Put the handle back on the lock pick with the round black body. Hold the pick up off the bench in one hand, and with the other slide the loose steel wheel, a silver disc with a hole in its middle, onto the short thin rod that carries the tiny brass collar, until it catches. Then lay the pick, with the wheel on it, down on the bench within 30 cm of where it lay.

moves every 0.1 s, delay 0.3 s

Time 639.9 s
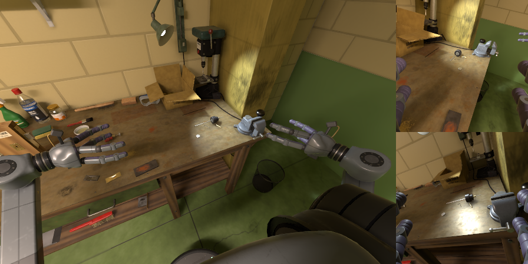C543 R592606364443517580580532550151t522413676i522587676m478587676r478413676e577631227 L420603346573520565568483429151t522588676i522412676m478412676r478588676e413633216

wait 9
R499500501t500501500i500499500m500499500r500501500 L501500501t500499500i500501500m500501500r500499500
R493501509498501501500t500509500i500491500m500491500r500509500 L508502505t500491500i500509500m500509500r500491500
R486503518497502501500t500512500i500488500m500488500r500512500 L515504511499499501500t500488500i500512500m500512500r500488500
R480505527495504501500t500511500i500489500m500489500r500511500 L522506516498498502500t500489500i500511500m500511500r500489500
R477506531494505502500t500508499i500490499m500490499r500510499 L526507519498498502500t500492500i500511500m500511500r500489500
R475505532493506503500t500505500i500489500m500489500r500511500 L527507520498499502500t500495500i500511500m500511500r500489500e508502510
R474505532492506503500t500505500i500489500m500489500r500511500 L528507519498498502500t500495500i500511500m500511500r500489500e509502512
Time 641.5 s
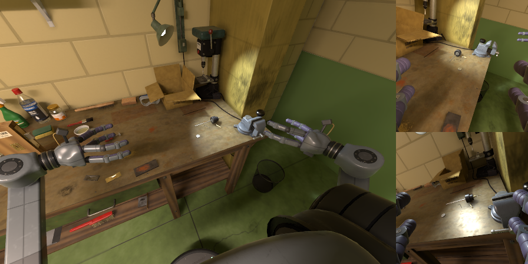C543 R589607369444519581581534548139t522421676i522579676m478579676r478421676e578631229 L423604349573521565569483429140t522579676i522421676m478421676r478579676e414634217

R475506533491507503500t500506500i500488500m500488500r500512500e506503520 L528508519497498502500t500494500i500511500m500511500r500489500e507501511
R476506533490508504500t500508500i500489500m500489500r500511500e506503523 L528508520497498503500t500493500i500511500m500511500r500489500e506500511
R475507532490508504500t500508500i500489500m500489500r500511500e507502525 L528508520497497503500t500492500i500511500m500511500r500489500e506500512
R475508531489508504500t500508500i500488500m500488500r500512500e506503528 L528508520497497503500t500492500i500512500m500512500r500488500e506500512
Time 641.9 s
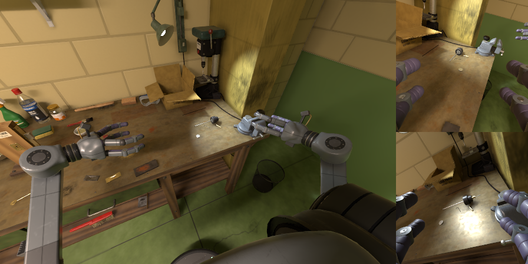C543 R579610383449525582582542538117t522429676i522566676m478566676r478434676e581632235 L435607357570526566571483431117t522571676i522434676m478434676r478566676e417634221

R477507530488509504500t500509500i500488500m500488500r500512500e504503531 L527507520497497503500t500491499i500512498m500512498r500488498e506499514
R479506529488509504500t500509500i500488500m500488500r500512500e501502533 L527508520496497503500t500491499i500512492m500512492r500488492e506499515
R480507527489509504500t500509500i500495500m500495500r500505500 L528509519496497504500t500491500i500512486m500512486r500488486e506498516
R480507525489508504500t500509500i500495500m500495500r500505500 L528509519496497504500t500491500i500512482m500512482r500488482e506498516
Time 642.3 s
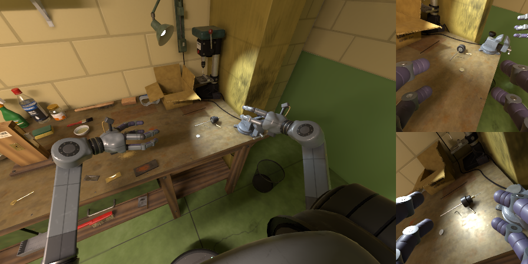C543 R568613397457535583583552521094t522439676i522552676m478552676r478448676e583633246 L448611366567532567574483435095t522561676i522447676m478447676r478553676e419634226

R482507523488508504500t500512500 L527509520496497504500t500488492i500511487m500511487r500489487e507497517
R483506522488509504500t500503500i500493499m500493499r500507499 L527509520496497504500t500488487i500508493m500508493r500492493e508496519
R484507522489509504500t500511498i500480496m500480496r500520496 L528509520495496505500t500488483i500503498m500503498r500497498e508496520
R484507521489508504500t500502500i500497500m500497500r500503500 L528511520495496505500t500489488i500503500m500503500r500497500e509495520
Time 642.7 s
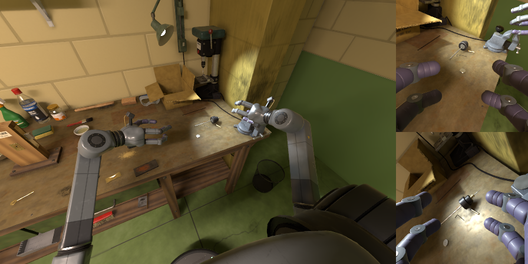C543 R559617409465547581580559500073t522451676i522543676m478543676r478457676e583634261 L460615375562539568578483439066t522550676i522464662m478464662r478536662e422633233

R485507520489508505500t500503500i500505501m500505501r500495501 L527510520495496505500t500491493e510494521
R486507519489508505500i500511502m500511502r500489502 L527510519495496505500t500498503i500504499m500504499r500496499e511493522
R487508518489508504500e498491530 L527511519494496506500t500497501i500512495m500512495r500488495e512492523
R487507517489508504500e507487530 L527511520494495506500t500498498i500499500m500499500r500501500e514490524
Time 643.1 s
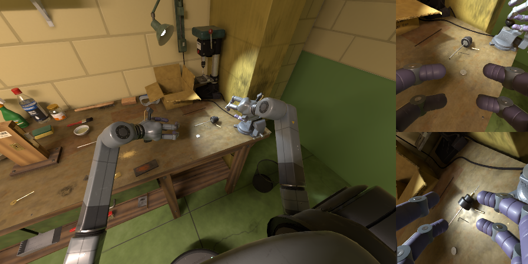C543 R552621419472559576575563480049t522461675i522529674m478529674r478471674e579633276 L472620384555548568582485444043t522533659i522471656m478471656r478529656e426631242

R488508516489509504500e509485529 L527512520494495506500e515489525
R489508516489509504500e507484529 L527513519493495506500i500494503m500494503r500506503e508484527
R490509515489508504500e506483528 L526513519493495507500e498478531
R489509514489508505500e505482527 L524514520493494507500e494473534
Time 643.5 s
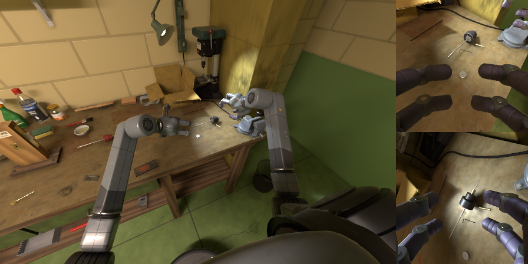C543 R546625427476569568567563460060t522460676i522540676m478540676r478460676e577630289 L484625393546558567586487451030t522528658i522479653m478479653r478521653e432628253

R489510514489508505500e503482526 L523516520492494507500e497470535
R491511513489508504500e501482526 L523517519492495507500e502467536
R493512512489508504500e500482523 L520518517493495507500e507468532
R494512511490507504500e499483521 L516517514494495506500e511471527
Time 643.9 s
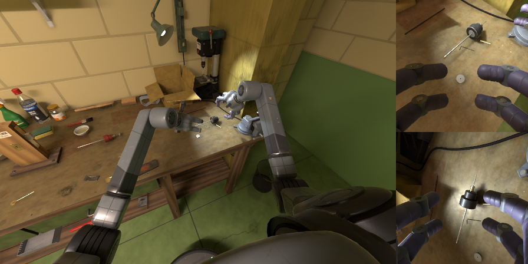C543 R542629433480579559556558441060t522460676i522540676m478540676r478460676e580622301 L495632401535569563591491460035t522527656i522473656m478473656r478527656e433619266

R494511509492506504500e498486517 L512515510494496505500e510474522
R495510506493505503500e498490513 L508514508495497504500e509477517
R496510505495503502500e499492508 L505513506497498503500e507484511
R497510504498502501500e501495505 L503511504e504491506
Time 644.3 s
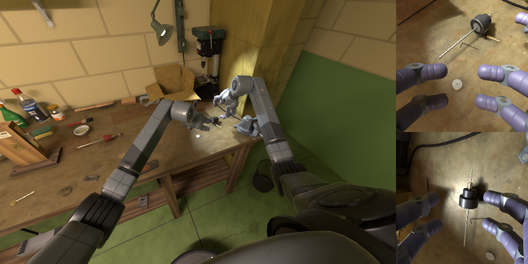C543 R538635439481586547544550426060t522460676i522540676m478540676r478460676e580614311 L503640409522579557595497468035t522527656i522473656m478473656r478527656e435605280

R498507502 L502506502e501496502
R500502500500500500500
L499500499
hold
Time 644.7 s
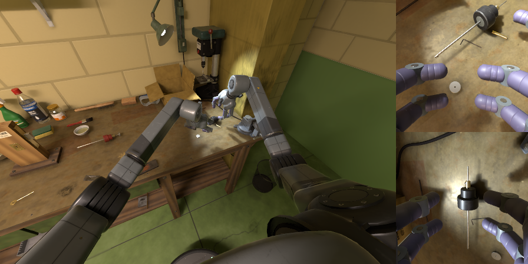C543 R536640441481589541539545420060t522460676i522540676m478540676r478460676e580611316 L506646412516583554596500471035t522527656i522473656m478473656r478527656e439597285

hold
hold
R494513503e504497502 L497513503e498496502
R489526506e501497503 L494527506e498491505
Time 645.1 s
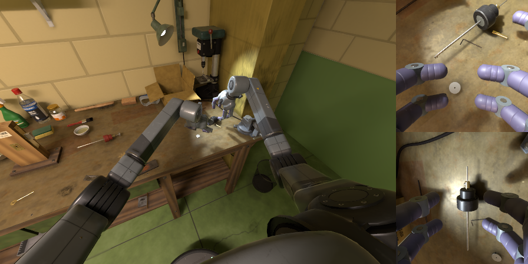C543 R537640441481589541539545420060t522460676i522540676m478540676r478460676e580611316 L506647412516583554596500471035t522527656i522473656m478473656r478527656e439597286

R489532508 L493532509e500489506
R489531508e495499502 L495529509e505489506
R493525506e501496503 L497524506e508493504
R497518503e501497502 L500518504
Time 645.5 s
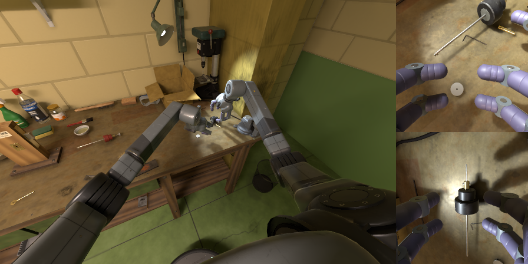C543 R534648443481589541539545420060t522460676i522540676m478540676r478460676e580610317 L504655414516583554596500471035t522527656i522473656m478473656r478527656e438595287

R499513501e499501500 L501513502
R499511501t500504500i500496500m500496500r500504500 L500510501t500495500i500504500m500504500r500496500
R499508501t500505500i500495500m500495500r500505500 L500506500t500497499i500504498m500504498r500496498
R499505501i500495500m500495500r500505500 Lt500492497i500512495m500512495r500489495
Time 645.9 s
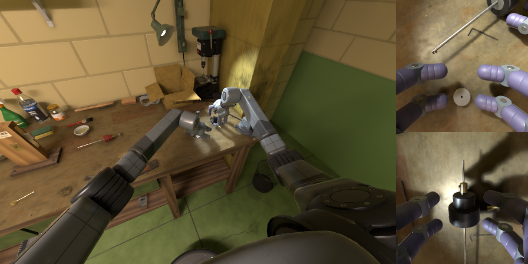C543 R531658445481589541539545420060t522460676i522540676m478540676r478460676e579609318 L503665417516583554596500471035t522527656i522473656m478473656r478527656e442592289

Rt500503500i500495499m500495499r500506499 Lt500488494i500519490m500519490r500481490
R500502501t500511497i500484496m500484496r500517496 Lt500485492i500522487m500522488r500478488
Rt500519495i500474492m500474492r500526492 Lt500490495i500514493m500518491r500482491
Rt500502501i500499501m500502501r500499501 Lt500499501i500501502m500514494r500486494
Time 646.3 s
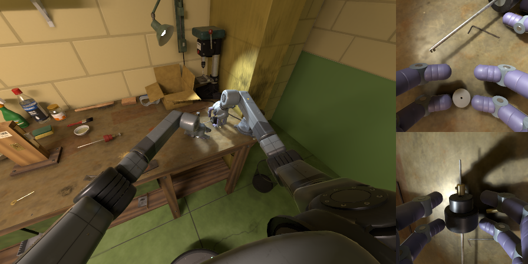C543 R531661446481589541539545420050t522465676i522535676m478534676r478465676e578609318 L503666417516583554596500471021t522521654i522481653m478480653r478520653e444592289

Ri500506503m500502501r500498501 Lt500502503i500496505m500513495r500487495
Rt500506499i500487497m500502502r500507499 Lt500505503i500492505m500507497r500493497
Rt500521493i500470489m500472490r500530489 Lt500501500i500499501m500513494r500487494
Rt500529488i500460481m500460482r500541481 Li500501499
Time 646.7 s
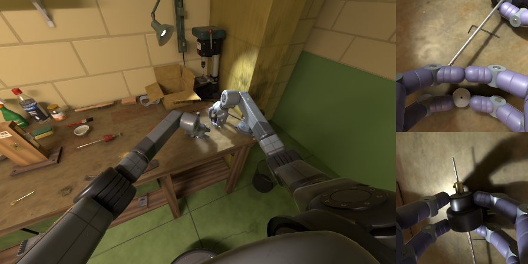C543 R531661446481589541539545420035t522472675i522526675m478527675r478471675e578609318 L503666417516583554596500471000t522512651i522493648m478480653r478520653e444592289

Rm500470486r500534484 Li500502499m500511495r500489495
R500499500i500461481m500476489 L499501500t500501500i500499500
R500496500 L499497500t500502501m500510496r500490496
R500491500i500462482 L500493500i500498501
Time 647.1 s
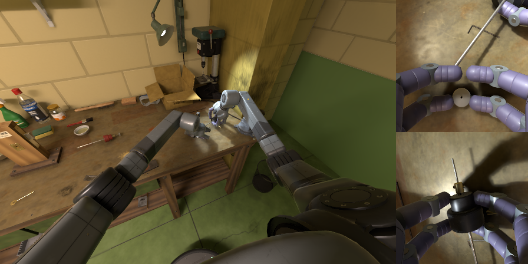C543 R531661446481589541539545420027t522477675i522523674m478517672r478477673e578609318 L503666417516583554596500471003t522513651i522491650m478480653r478520653e443592289

R499485500r500532485 L500486500
R500480500 L500481500
R500477499 L500478500
R500478499 L500478500m500510495
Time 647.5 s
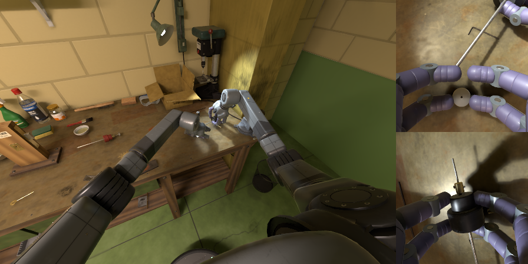C544 R531659446481589541539545420027t522477674i522524674m478517672r478478673e578609318 L503665417516583554596500471006t522515651i522490650m478480654r478519654e443592288

R499486500 L500486499t500499500r500490495
hold
L500500500i500501500
hold
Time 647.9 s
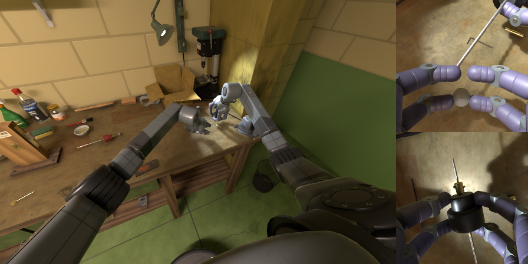C543 R531650446481589541539546420027t522477674i522524674m478517672r478478673e580607320 L503655417516582554596500471006t522515652i522489650m478480654r478519654e439590290

Li500500499
Lt500501500i500499500
Ri500461481m500477490r500532486 Lm500509495r500491495
L498496496
L495491492499500500500m500510495r500490495
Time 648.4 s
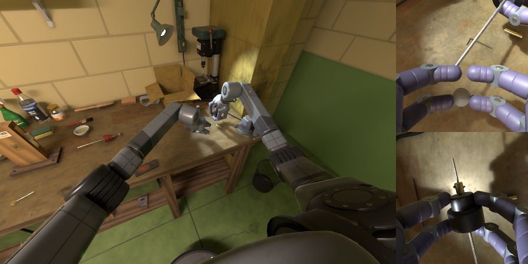C543 R531650446481589541539545420027t522477674i522524674m478517672r478478673e580607320 L503655417516583554596500471005t522514652i522490650m478480654r478519654e439590290

R498498493501498500500 L491487487498500499500t500499500i500501500m500511495
R496495484503495500500 L490483484497500499500i500501499m500511494r500489494
R493493474506491500500e518514478 L489480482496501499500
R491491466508487499500e523515472 L490478482496501499500
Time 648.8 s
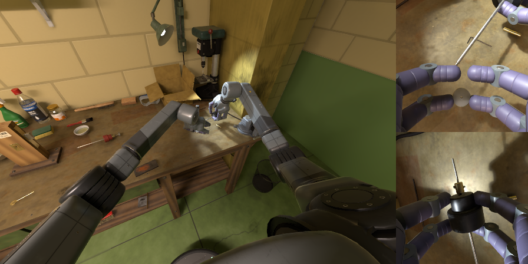C543 R530650446481589541539545420027t522477674i522524674m478518673r478478673e579607319 L502653414516583553596500471007t522515652i522489650m478480654r478519654e436591289

R491492463509485499500e526512470 L490478482495501499500i500500501m500510495r500490495
R491491465509484499500 L490478482494501499500
R491493467509483499500 L490478482493501498500i500499501
R491493469509483499500 L491477483493501498500t500501500r500491495e489497498
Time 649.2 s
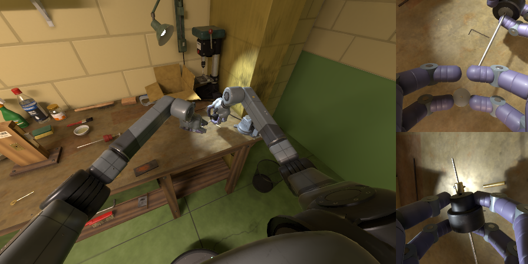C543 R527646432474584547553553434027t522477674i522524674m478518673r478478673e590613307 L497643406519586548595496470005t522514652i522490649m478480654r478519654e425591286

R492493470509484500500 L491476483492502498500m500509495e492496499
R492493471509484500500 L493476483491502497500
R493493472510483499500 L494476484490502497500
R493494472510483499500 L496477485490502497500m500510495r500490495
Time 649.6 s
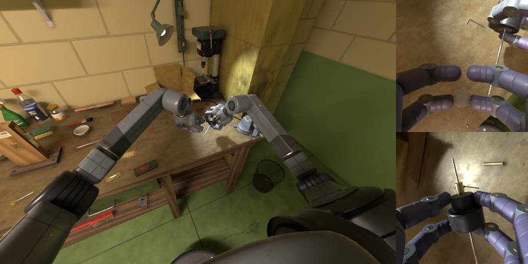C543 R523644420464578551566560454027t522477674i522524674m478518673r478478673e599614298 L494635399521589540595491469006t522515652i522489650m478480654r478519654e420590285

R493494472509484500500i500461480m500478491e515499477 L497480487489502498500t500499500i500501500
R493493473509484500500e512500477 L498482489489502498500i500501499
R492493473510484499500 L500484491490502497500
R492493472510484499500 L501485492490502497500
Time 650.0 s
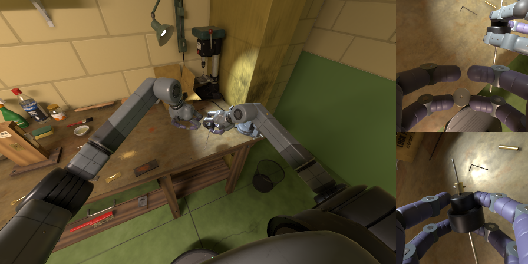C543 R519641407453571552575563482027t522477674i522524674m478518673r478478673e608613287 L491625391526593527593483468007t522515652i522489650m478480654r478519654e418587286

R492493470509483499500 L502487493489502497500
R492493470509483499500 L503489494490502497500t500501500i500499500
R491493469509484500500 L505491494490502498500i500499501r500491495
R491492467510484500500 L505492494490502498500m500509495
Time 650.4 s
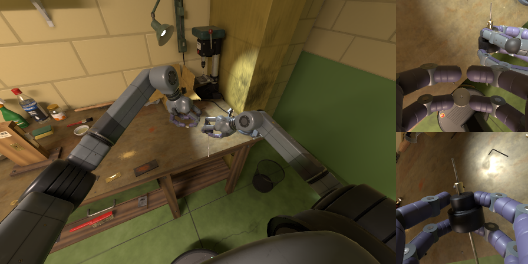C543 R516637395441565549577563510027t522477674i522524674m478518673r478478673e613612277 L492618387531595511591474469005t522514652i522490650m478480654r478519654e420583289

R490491463510484499500e504500476 L506493495491501498500m500510495r500490495
R489490459509484499500e503500475 L506496496492501498500t500499500i500501500
R488490459506488500500 L505498497493501498500
R488490461503494500500 L506499496494501498500
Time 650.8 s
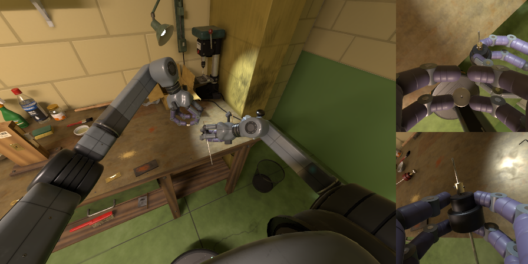C543 R511634380431559542572558538027t522477674i522524674m478518673r478478673e617610268 L494615384534594496589466471007t522515652i522489650m478480654r478519654e426577293

R490491467 L506500495496501499500
R492493474t501525488i500460479r500531486 L506502495498501499500t500501500i500499500r500491495
R495496484 L506504495m500509495
L506505495
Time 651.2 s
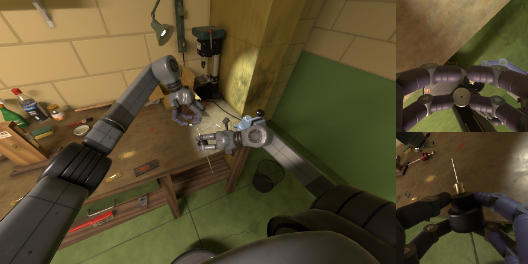C543 R506629363426556537567554552027t522477674i522524674m478518673r478478673e619609257 L497614382537592486588461473005t522514652i522490650m478480654r478519654e432573295

L504503496
L501502498m500510495r500490495
Lt500499500i500501500
Li500501499m500511494
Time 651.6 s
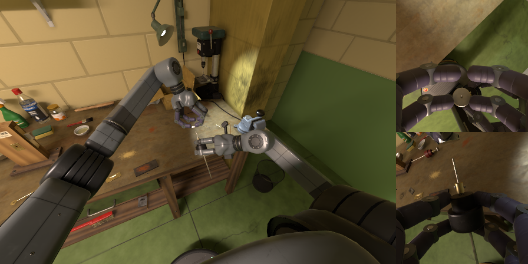C543 R505628357426556537567554552027t522477674i522524674m478518673r478478673e620608252 L499615380537591485587460473007t522515652i522489650m478480654r478519654e433575295

hold
Lm500510495
L501500499
L504502495500501502500t500501500i500499501
L506504491
L506503492500501501500r500491495
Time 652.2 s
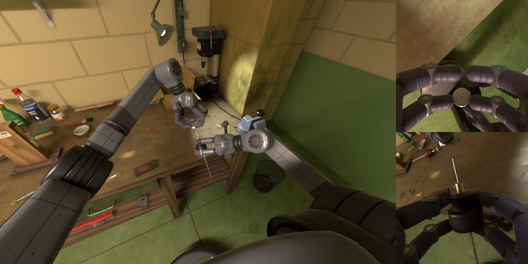C543 R505628358426556537566554552027t522477674i522524674m478518673r478478673e620608252 L499616380537591485587460473005t522514652i522490649m478480654r478519654e433576294

Rm500479492r500530487 L502503496
L501502498r500490495
L499502499t500499500i500501500
hold
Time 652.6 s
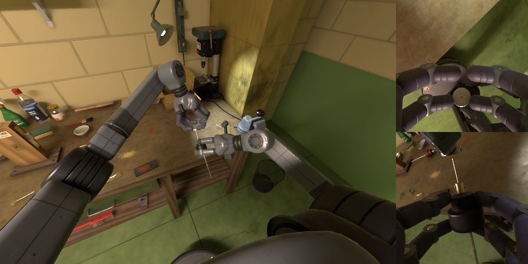C543 R504628358426556537566554552027t522477674i522524674m478518673r478478673e620608252 L501617377535592484588461472007t522515652i522489650m478480654r478519654e432577294

L499501499i500501499
Ri500459478m500479491 L499501499
Lt500501500i500499500
L498501500498498498500m500509495r500491495
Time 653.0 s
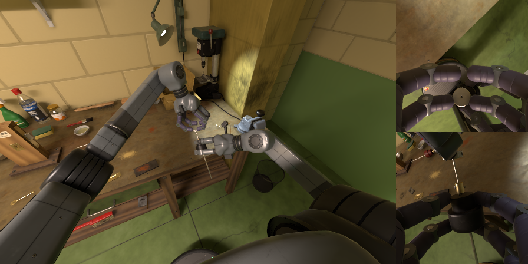C543 R505628358426556537566554552027t522477674i522524674m478518674r478478673e620608252 L501618376535592484588461472006t522514652i522490650m478480654r478519654e432578294

L497501500497496495500
L497502500496495493500m500510495r500490495
L498501500495494492500t500499500i500501500
L498501499495494492500m500511495r500489495
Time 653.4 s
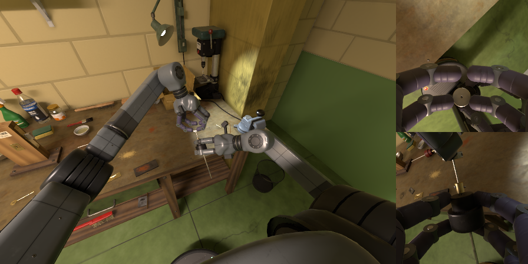C543 R504628358426556537566554552027t522477674i522524674m478518673r478478673e620608252 L501618376537592483588460473006t522515652i522489650m478480654r478520654e432578293

L499501499496495493500r500489494
L500501499m500510495
L501500499499499499500i500499500r500490495
L501500499t500501500m500509495
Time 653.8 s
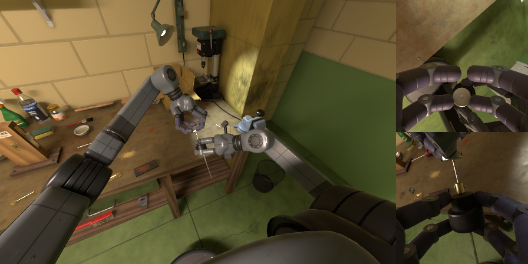C543 R504628358426556536566554552027t522477674i522524674m478518673r478478673e620608253 L501619376548586481584449484005t522514652i522490650m478481654r478520654e430582292

Lr500491495
hold
hold
L500500498m500510495r500490495
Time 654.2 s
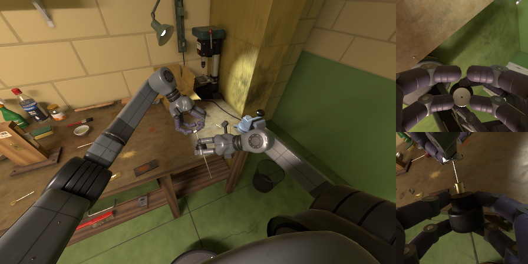C543 R505628358426556537566554552027t522477674i522524674m478518673r478478673e620608252 L501619376551583480583446487006t522515652i522489650m478481654r478520654e430583291

L501501497t500499500i500501500
L501502497e502506498
L501502498m500510494r500489494
Rt500524489i500458477 L501501498
L501501498m500510495r500490495
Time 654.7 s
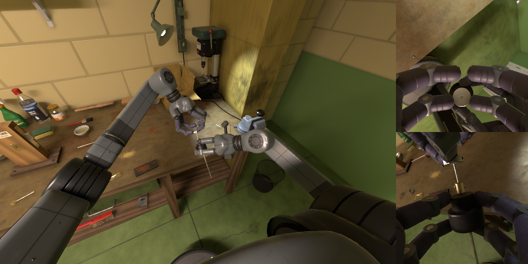C543 R505628358426556537566554552027t522477674i522524674m478518673r478478673e620608252 L501619375551584480583446487006t522515652i522489650m478481654r478520654e430584291

Lt500501501i500498502m500508497r500492497
L500501498t500505503i500492504m500502500r500498500
L500501498t500507504i500489506m500498502r500502502
Lt500506503
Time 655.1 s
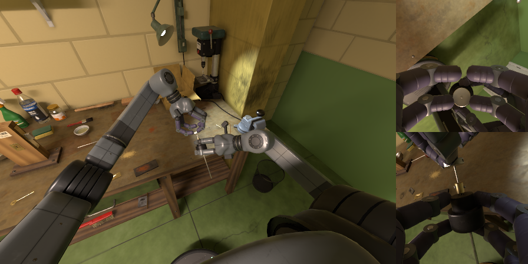C543 R505628357426556537566554552027t522477674i522524674m478518674r478478673e620608252 L501620375551583480583446487005t522514652i522490650m478481654r478520654e430585291

Lm500497502r500503502
hold
L500500500i500499500m500499500r500501500
Lt500503500i500497500m500498500r500502500
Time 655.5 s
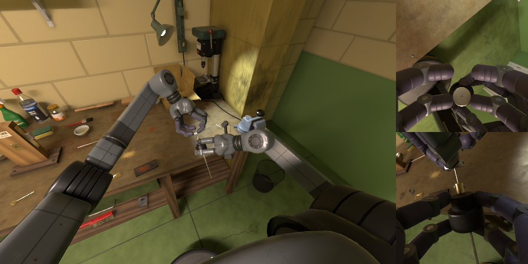C543 R505628358426556537566554552027t522477674i522524674m478518673r478478673e620608252 L501620374551583480583446487022t522521656i522480656m478479656r478521656e430586290

hold
L501500499
hold
Lt500502501i500497500m500497500r500503500
hold
Ri500458476m500480492r500529488 L499500499t500502500
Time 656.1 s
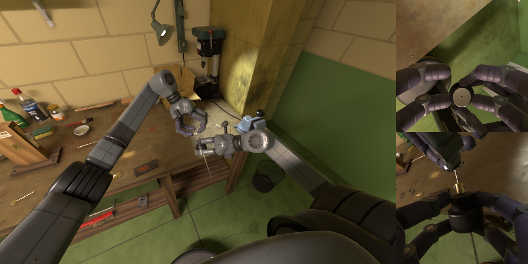C543 R505628358426556537566554552027t522477674i522524674m478518673r478478673e620608252 L502620374551583480583446487028t522524656i522476656m478476656r478524656e430586290

hold
Lt500503500i500497500m500497500r500502500
hold
L501500499t500502500
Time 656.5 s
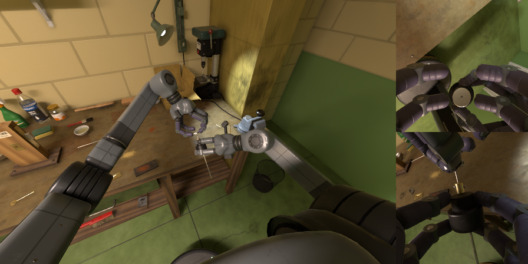C543 R505628358426556537566554552027t522477674i522524674m478518674r478478674e620608252 L502621374551583480583446487033t522526656i522474656m478474656r478526656e430586290

hold
L500500500t500501500i500499500m500499500r500502500
hold
Lt500501500
hold
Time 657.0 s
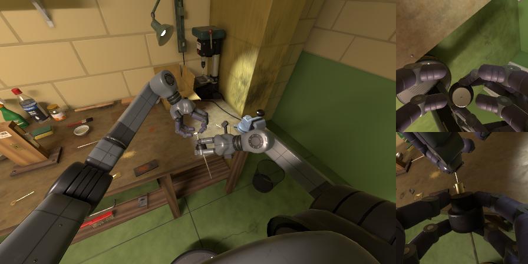C543 R505628358426556537566554552027t522477674i522524674m478518674r478478674e620608252 L502621374551583480583446487039t522529656i522471656m478471656r478528657e430586290

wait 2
L493491506
R500500501500500499500 L487483512502499501500
R504500513501498495500 L483481509507497504500
R509501526501495490500 L481484502511495507500
R511502533501493486500 L480486496513494508500
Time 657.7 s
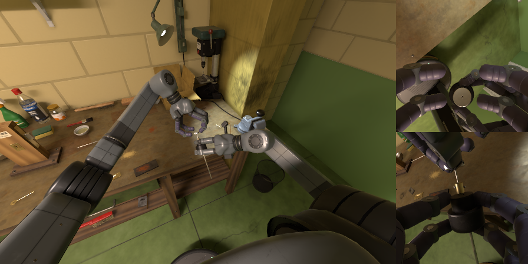C543 R505628358426556537566554552027t522477674i522524674m478518674r478478674e620608252 L501619375551583480583446487040t522530656i522470656m478470656r478530657e430585291

R512504534501493484500 L479488494513494508500
R512505532501493483500 L480490491511495507500
R511506530501493482500e501475549 L481492489509496506500
R510507527501493483500 L483494489507497505500
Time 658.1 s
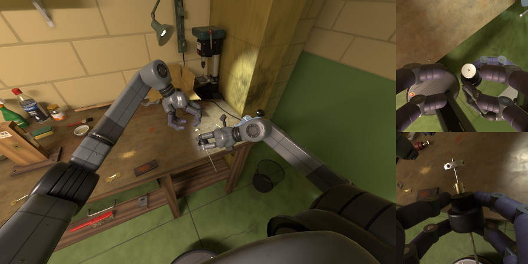C543 R508629367432565533569544557027t522477674i522524674m478518674r478478674e623604267 L493612377544590496588456486040t522530656i522470656m478470656r478530657e420585288

R509508524501494484500e490490535 L485494490505498503500
R508509523502494484500e482504529 L490497494
R507509523502493483500e479507528 L496499498
R507511523501492483500e479503529 L500500500500500500500
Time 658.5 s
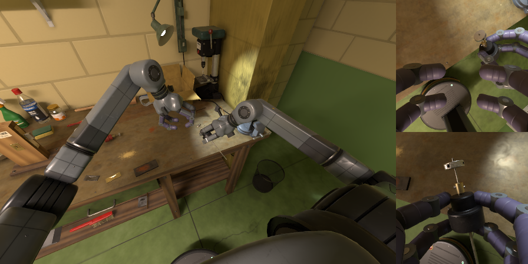C543 R513633380447581527572525565027t522477674i522524674m478517674r478478674e623593289 L484609374535593513593466486040t522530656i522470656m478470656r478530657e409588282

R507512522501493483500
R506513520502493483500e480497526
R505513519502493483500e480497524 L500499499
R505515518502493483500
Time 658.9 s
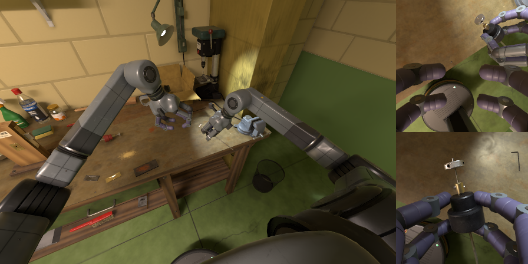C543 R518638390467591523568506573027t522477674i522524674m478517674r478478674e615595302 L481607372534593516594468486040t522530656i522470656m478470656r478530657e406589280

R505517518501492482500
R505519517501493483500
R504520516502493484500
R504520512502494488500i500458475
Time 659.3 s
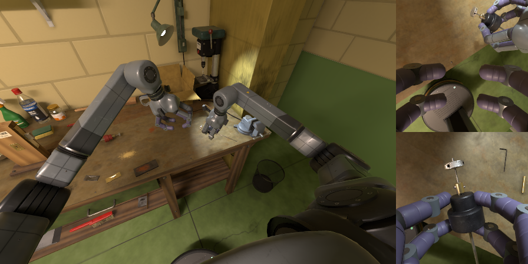C543 R521645399489597522559488580027t522477674i522524674m478517674r478478674e606594312 L482608372534593516594468486040t522530656i522470656m478470656r478530657e406589280

R503518509501496492500
R502516506501499495500
R501515504
R501512503
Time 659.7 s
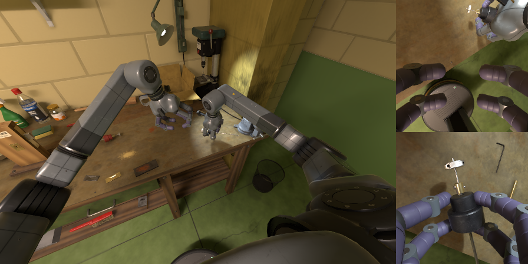C543 R524654406509597523545475585027t522477674i522524674m478517674r478478674e597595319 L482608372534593516594468486040t522530656i522470656m478470656r478530657e406589280

R501510501
R500505499
hold
hold
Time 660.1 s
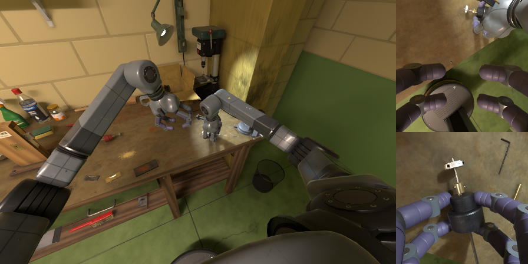C543 R525661409514596524544472586027t522477674i522524673m478517674r478478674e594597320 L482608372534593516594468486040t522530656i522470656m478470656r478530657e406589280

R500501500
Rt500521491i500463481m500483494r500525491
Rt500509497i500483494m500493498r500511497
Rt500499500i500500501m500501500r500499500
R500502500t500498500i500501500m500502500r500498500
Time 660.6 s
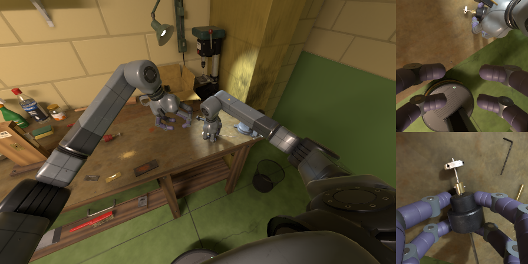C543 R525662409514596525544472586027t522477674i522524673m478517674r478478674e594597320 L482608372534593516594468486040t522530656i522470656m478470656r478530657e406589280

Rt500497500i500502500m500503500r500497500
Rt500496500i500503500m500504500r500497500
Rt500493501i500507501m500513501r500493501
Ri500509502m500516502r500493501
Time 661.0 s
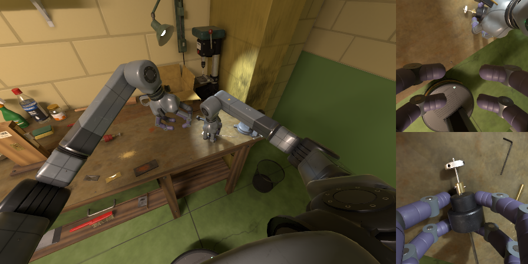C543 R525662409513596525544472586031t522476674i522526674m478519674r478476674e594597320 L482608372534593516594468486040t522530656i522470656m478470656r478530657e406589280

Rt500495501i500509502m500516502r500494501
Rt500495501i500507501m500512501
R500500500t500492502i500507501m500510501r500496501
R500499500t501488502i500510500m500511500r500493501
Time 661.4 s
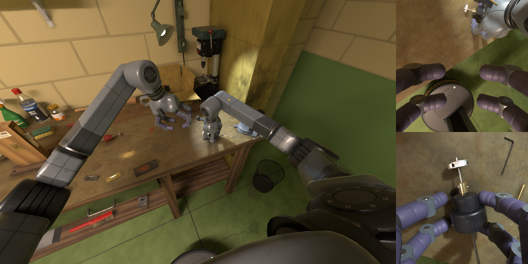C543 R525662409513596524544472586042t522471675i522532675m478529675r478470675e594597320 L482608372534593516594468486040t522530656i522470656m478470656r478530657e406589280

Ri500503500m500501500r500495500
R500500499t500486501i500501500m500499500r500493500
Rt500487501i500498500
Rt500488500
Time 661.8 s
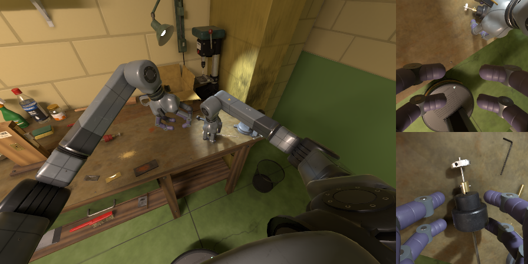C543 R525662409513596524544472586056t522466676i522542676m478543676r478465676e594597320 L482608372534593516594468486040t522530656i522470656m478470656r478530657e406589280

R499501499t500490500r500498500
R499495498
R498486495t500490500i500504500m500504500r500495500e501499500
R497473493t500496500i500506500m500507500r500493500e504496500
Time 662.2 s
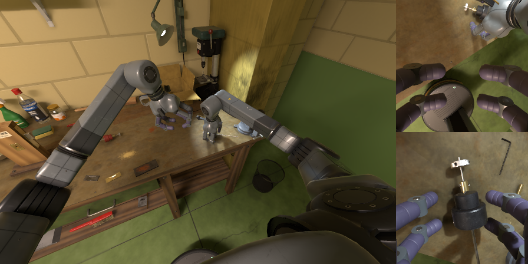C543 R525661409513596524544472586066t522457676i522542676m478542676r478459676e594597320 L482608372534593516594468486040t522530656i522470656m478470656r478530657e406589280

R498464490t500502500e505492502
R499459488t500505500e506490503
R499458487e506490503
R500462489499500500500
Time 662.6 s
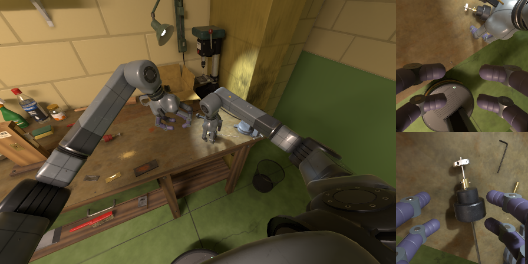C543 R524655407513596524544472586079t522446676i522545676m478545676r478455676e595596319 L482608372534593516594468486040t522530656i522470656m478470656r478530657e406589280

R500468490
R500480494
hold
hold
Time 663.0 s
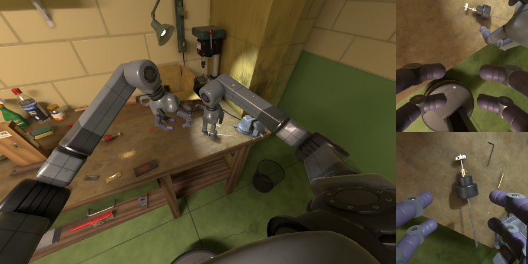C543 R524637402513596525543472586078t522451676i522548676m478548676r478452676e598591321 L482607372534593516594468486040t522530656i522470656m478470656r478530657e406588280

hold
hold
hold
hold
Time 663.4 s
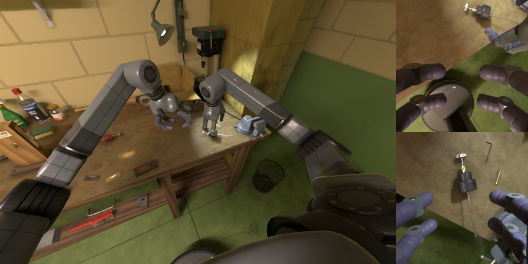C543 R524632400513596524543473586078t522451676i522548676m478549676r478452676e598590321 L482607372534593516594468486040t522530656i522470656m478470656r478530657e406588280

hold
hold
hold
hold
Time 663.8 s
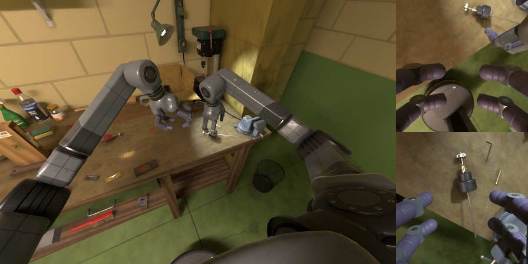C543 R524632400513596524543473586078t522451676i522548676m478549676r478452676e598590321 L482607372534593516594468486040t522530656i522470656m478470656r478530657e406588280

hold
hold
hold
hold
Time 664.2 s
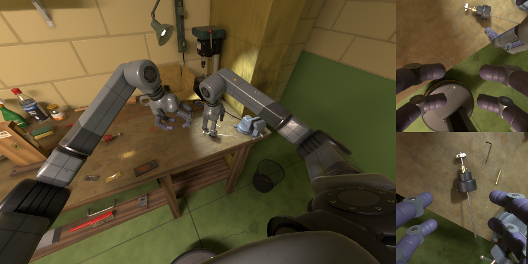C543 R524633400513596524543473586078t522451676i522548676m478549676r478452676e598590321 L482607372534593516594468486040t522530656i522470656m478470656r478530657e406588280

done
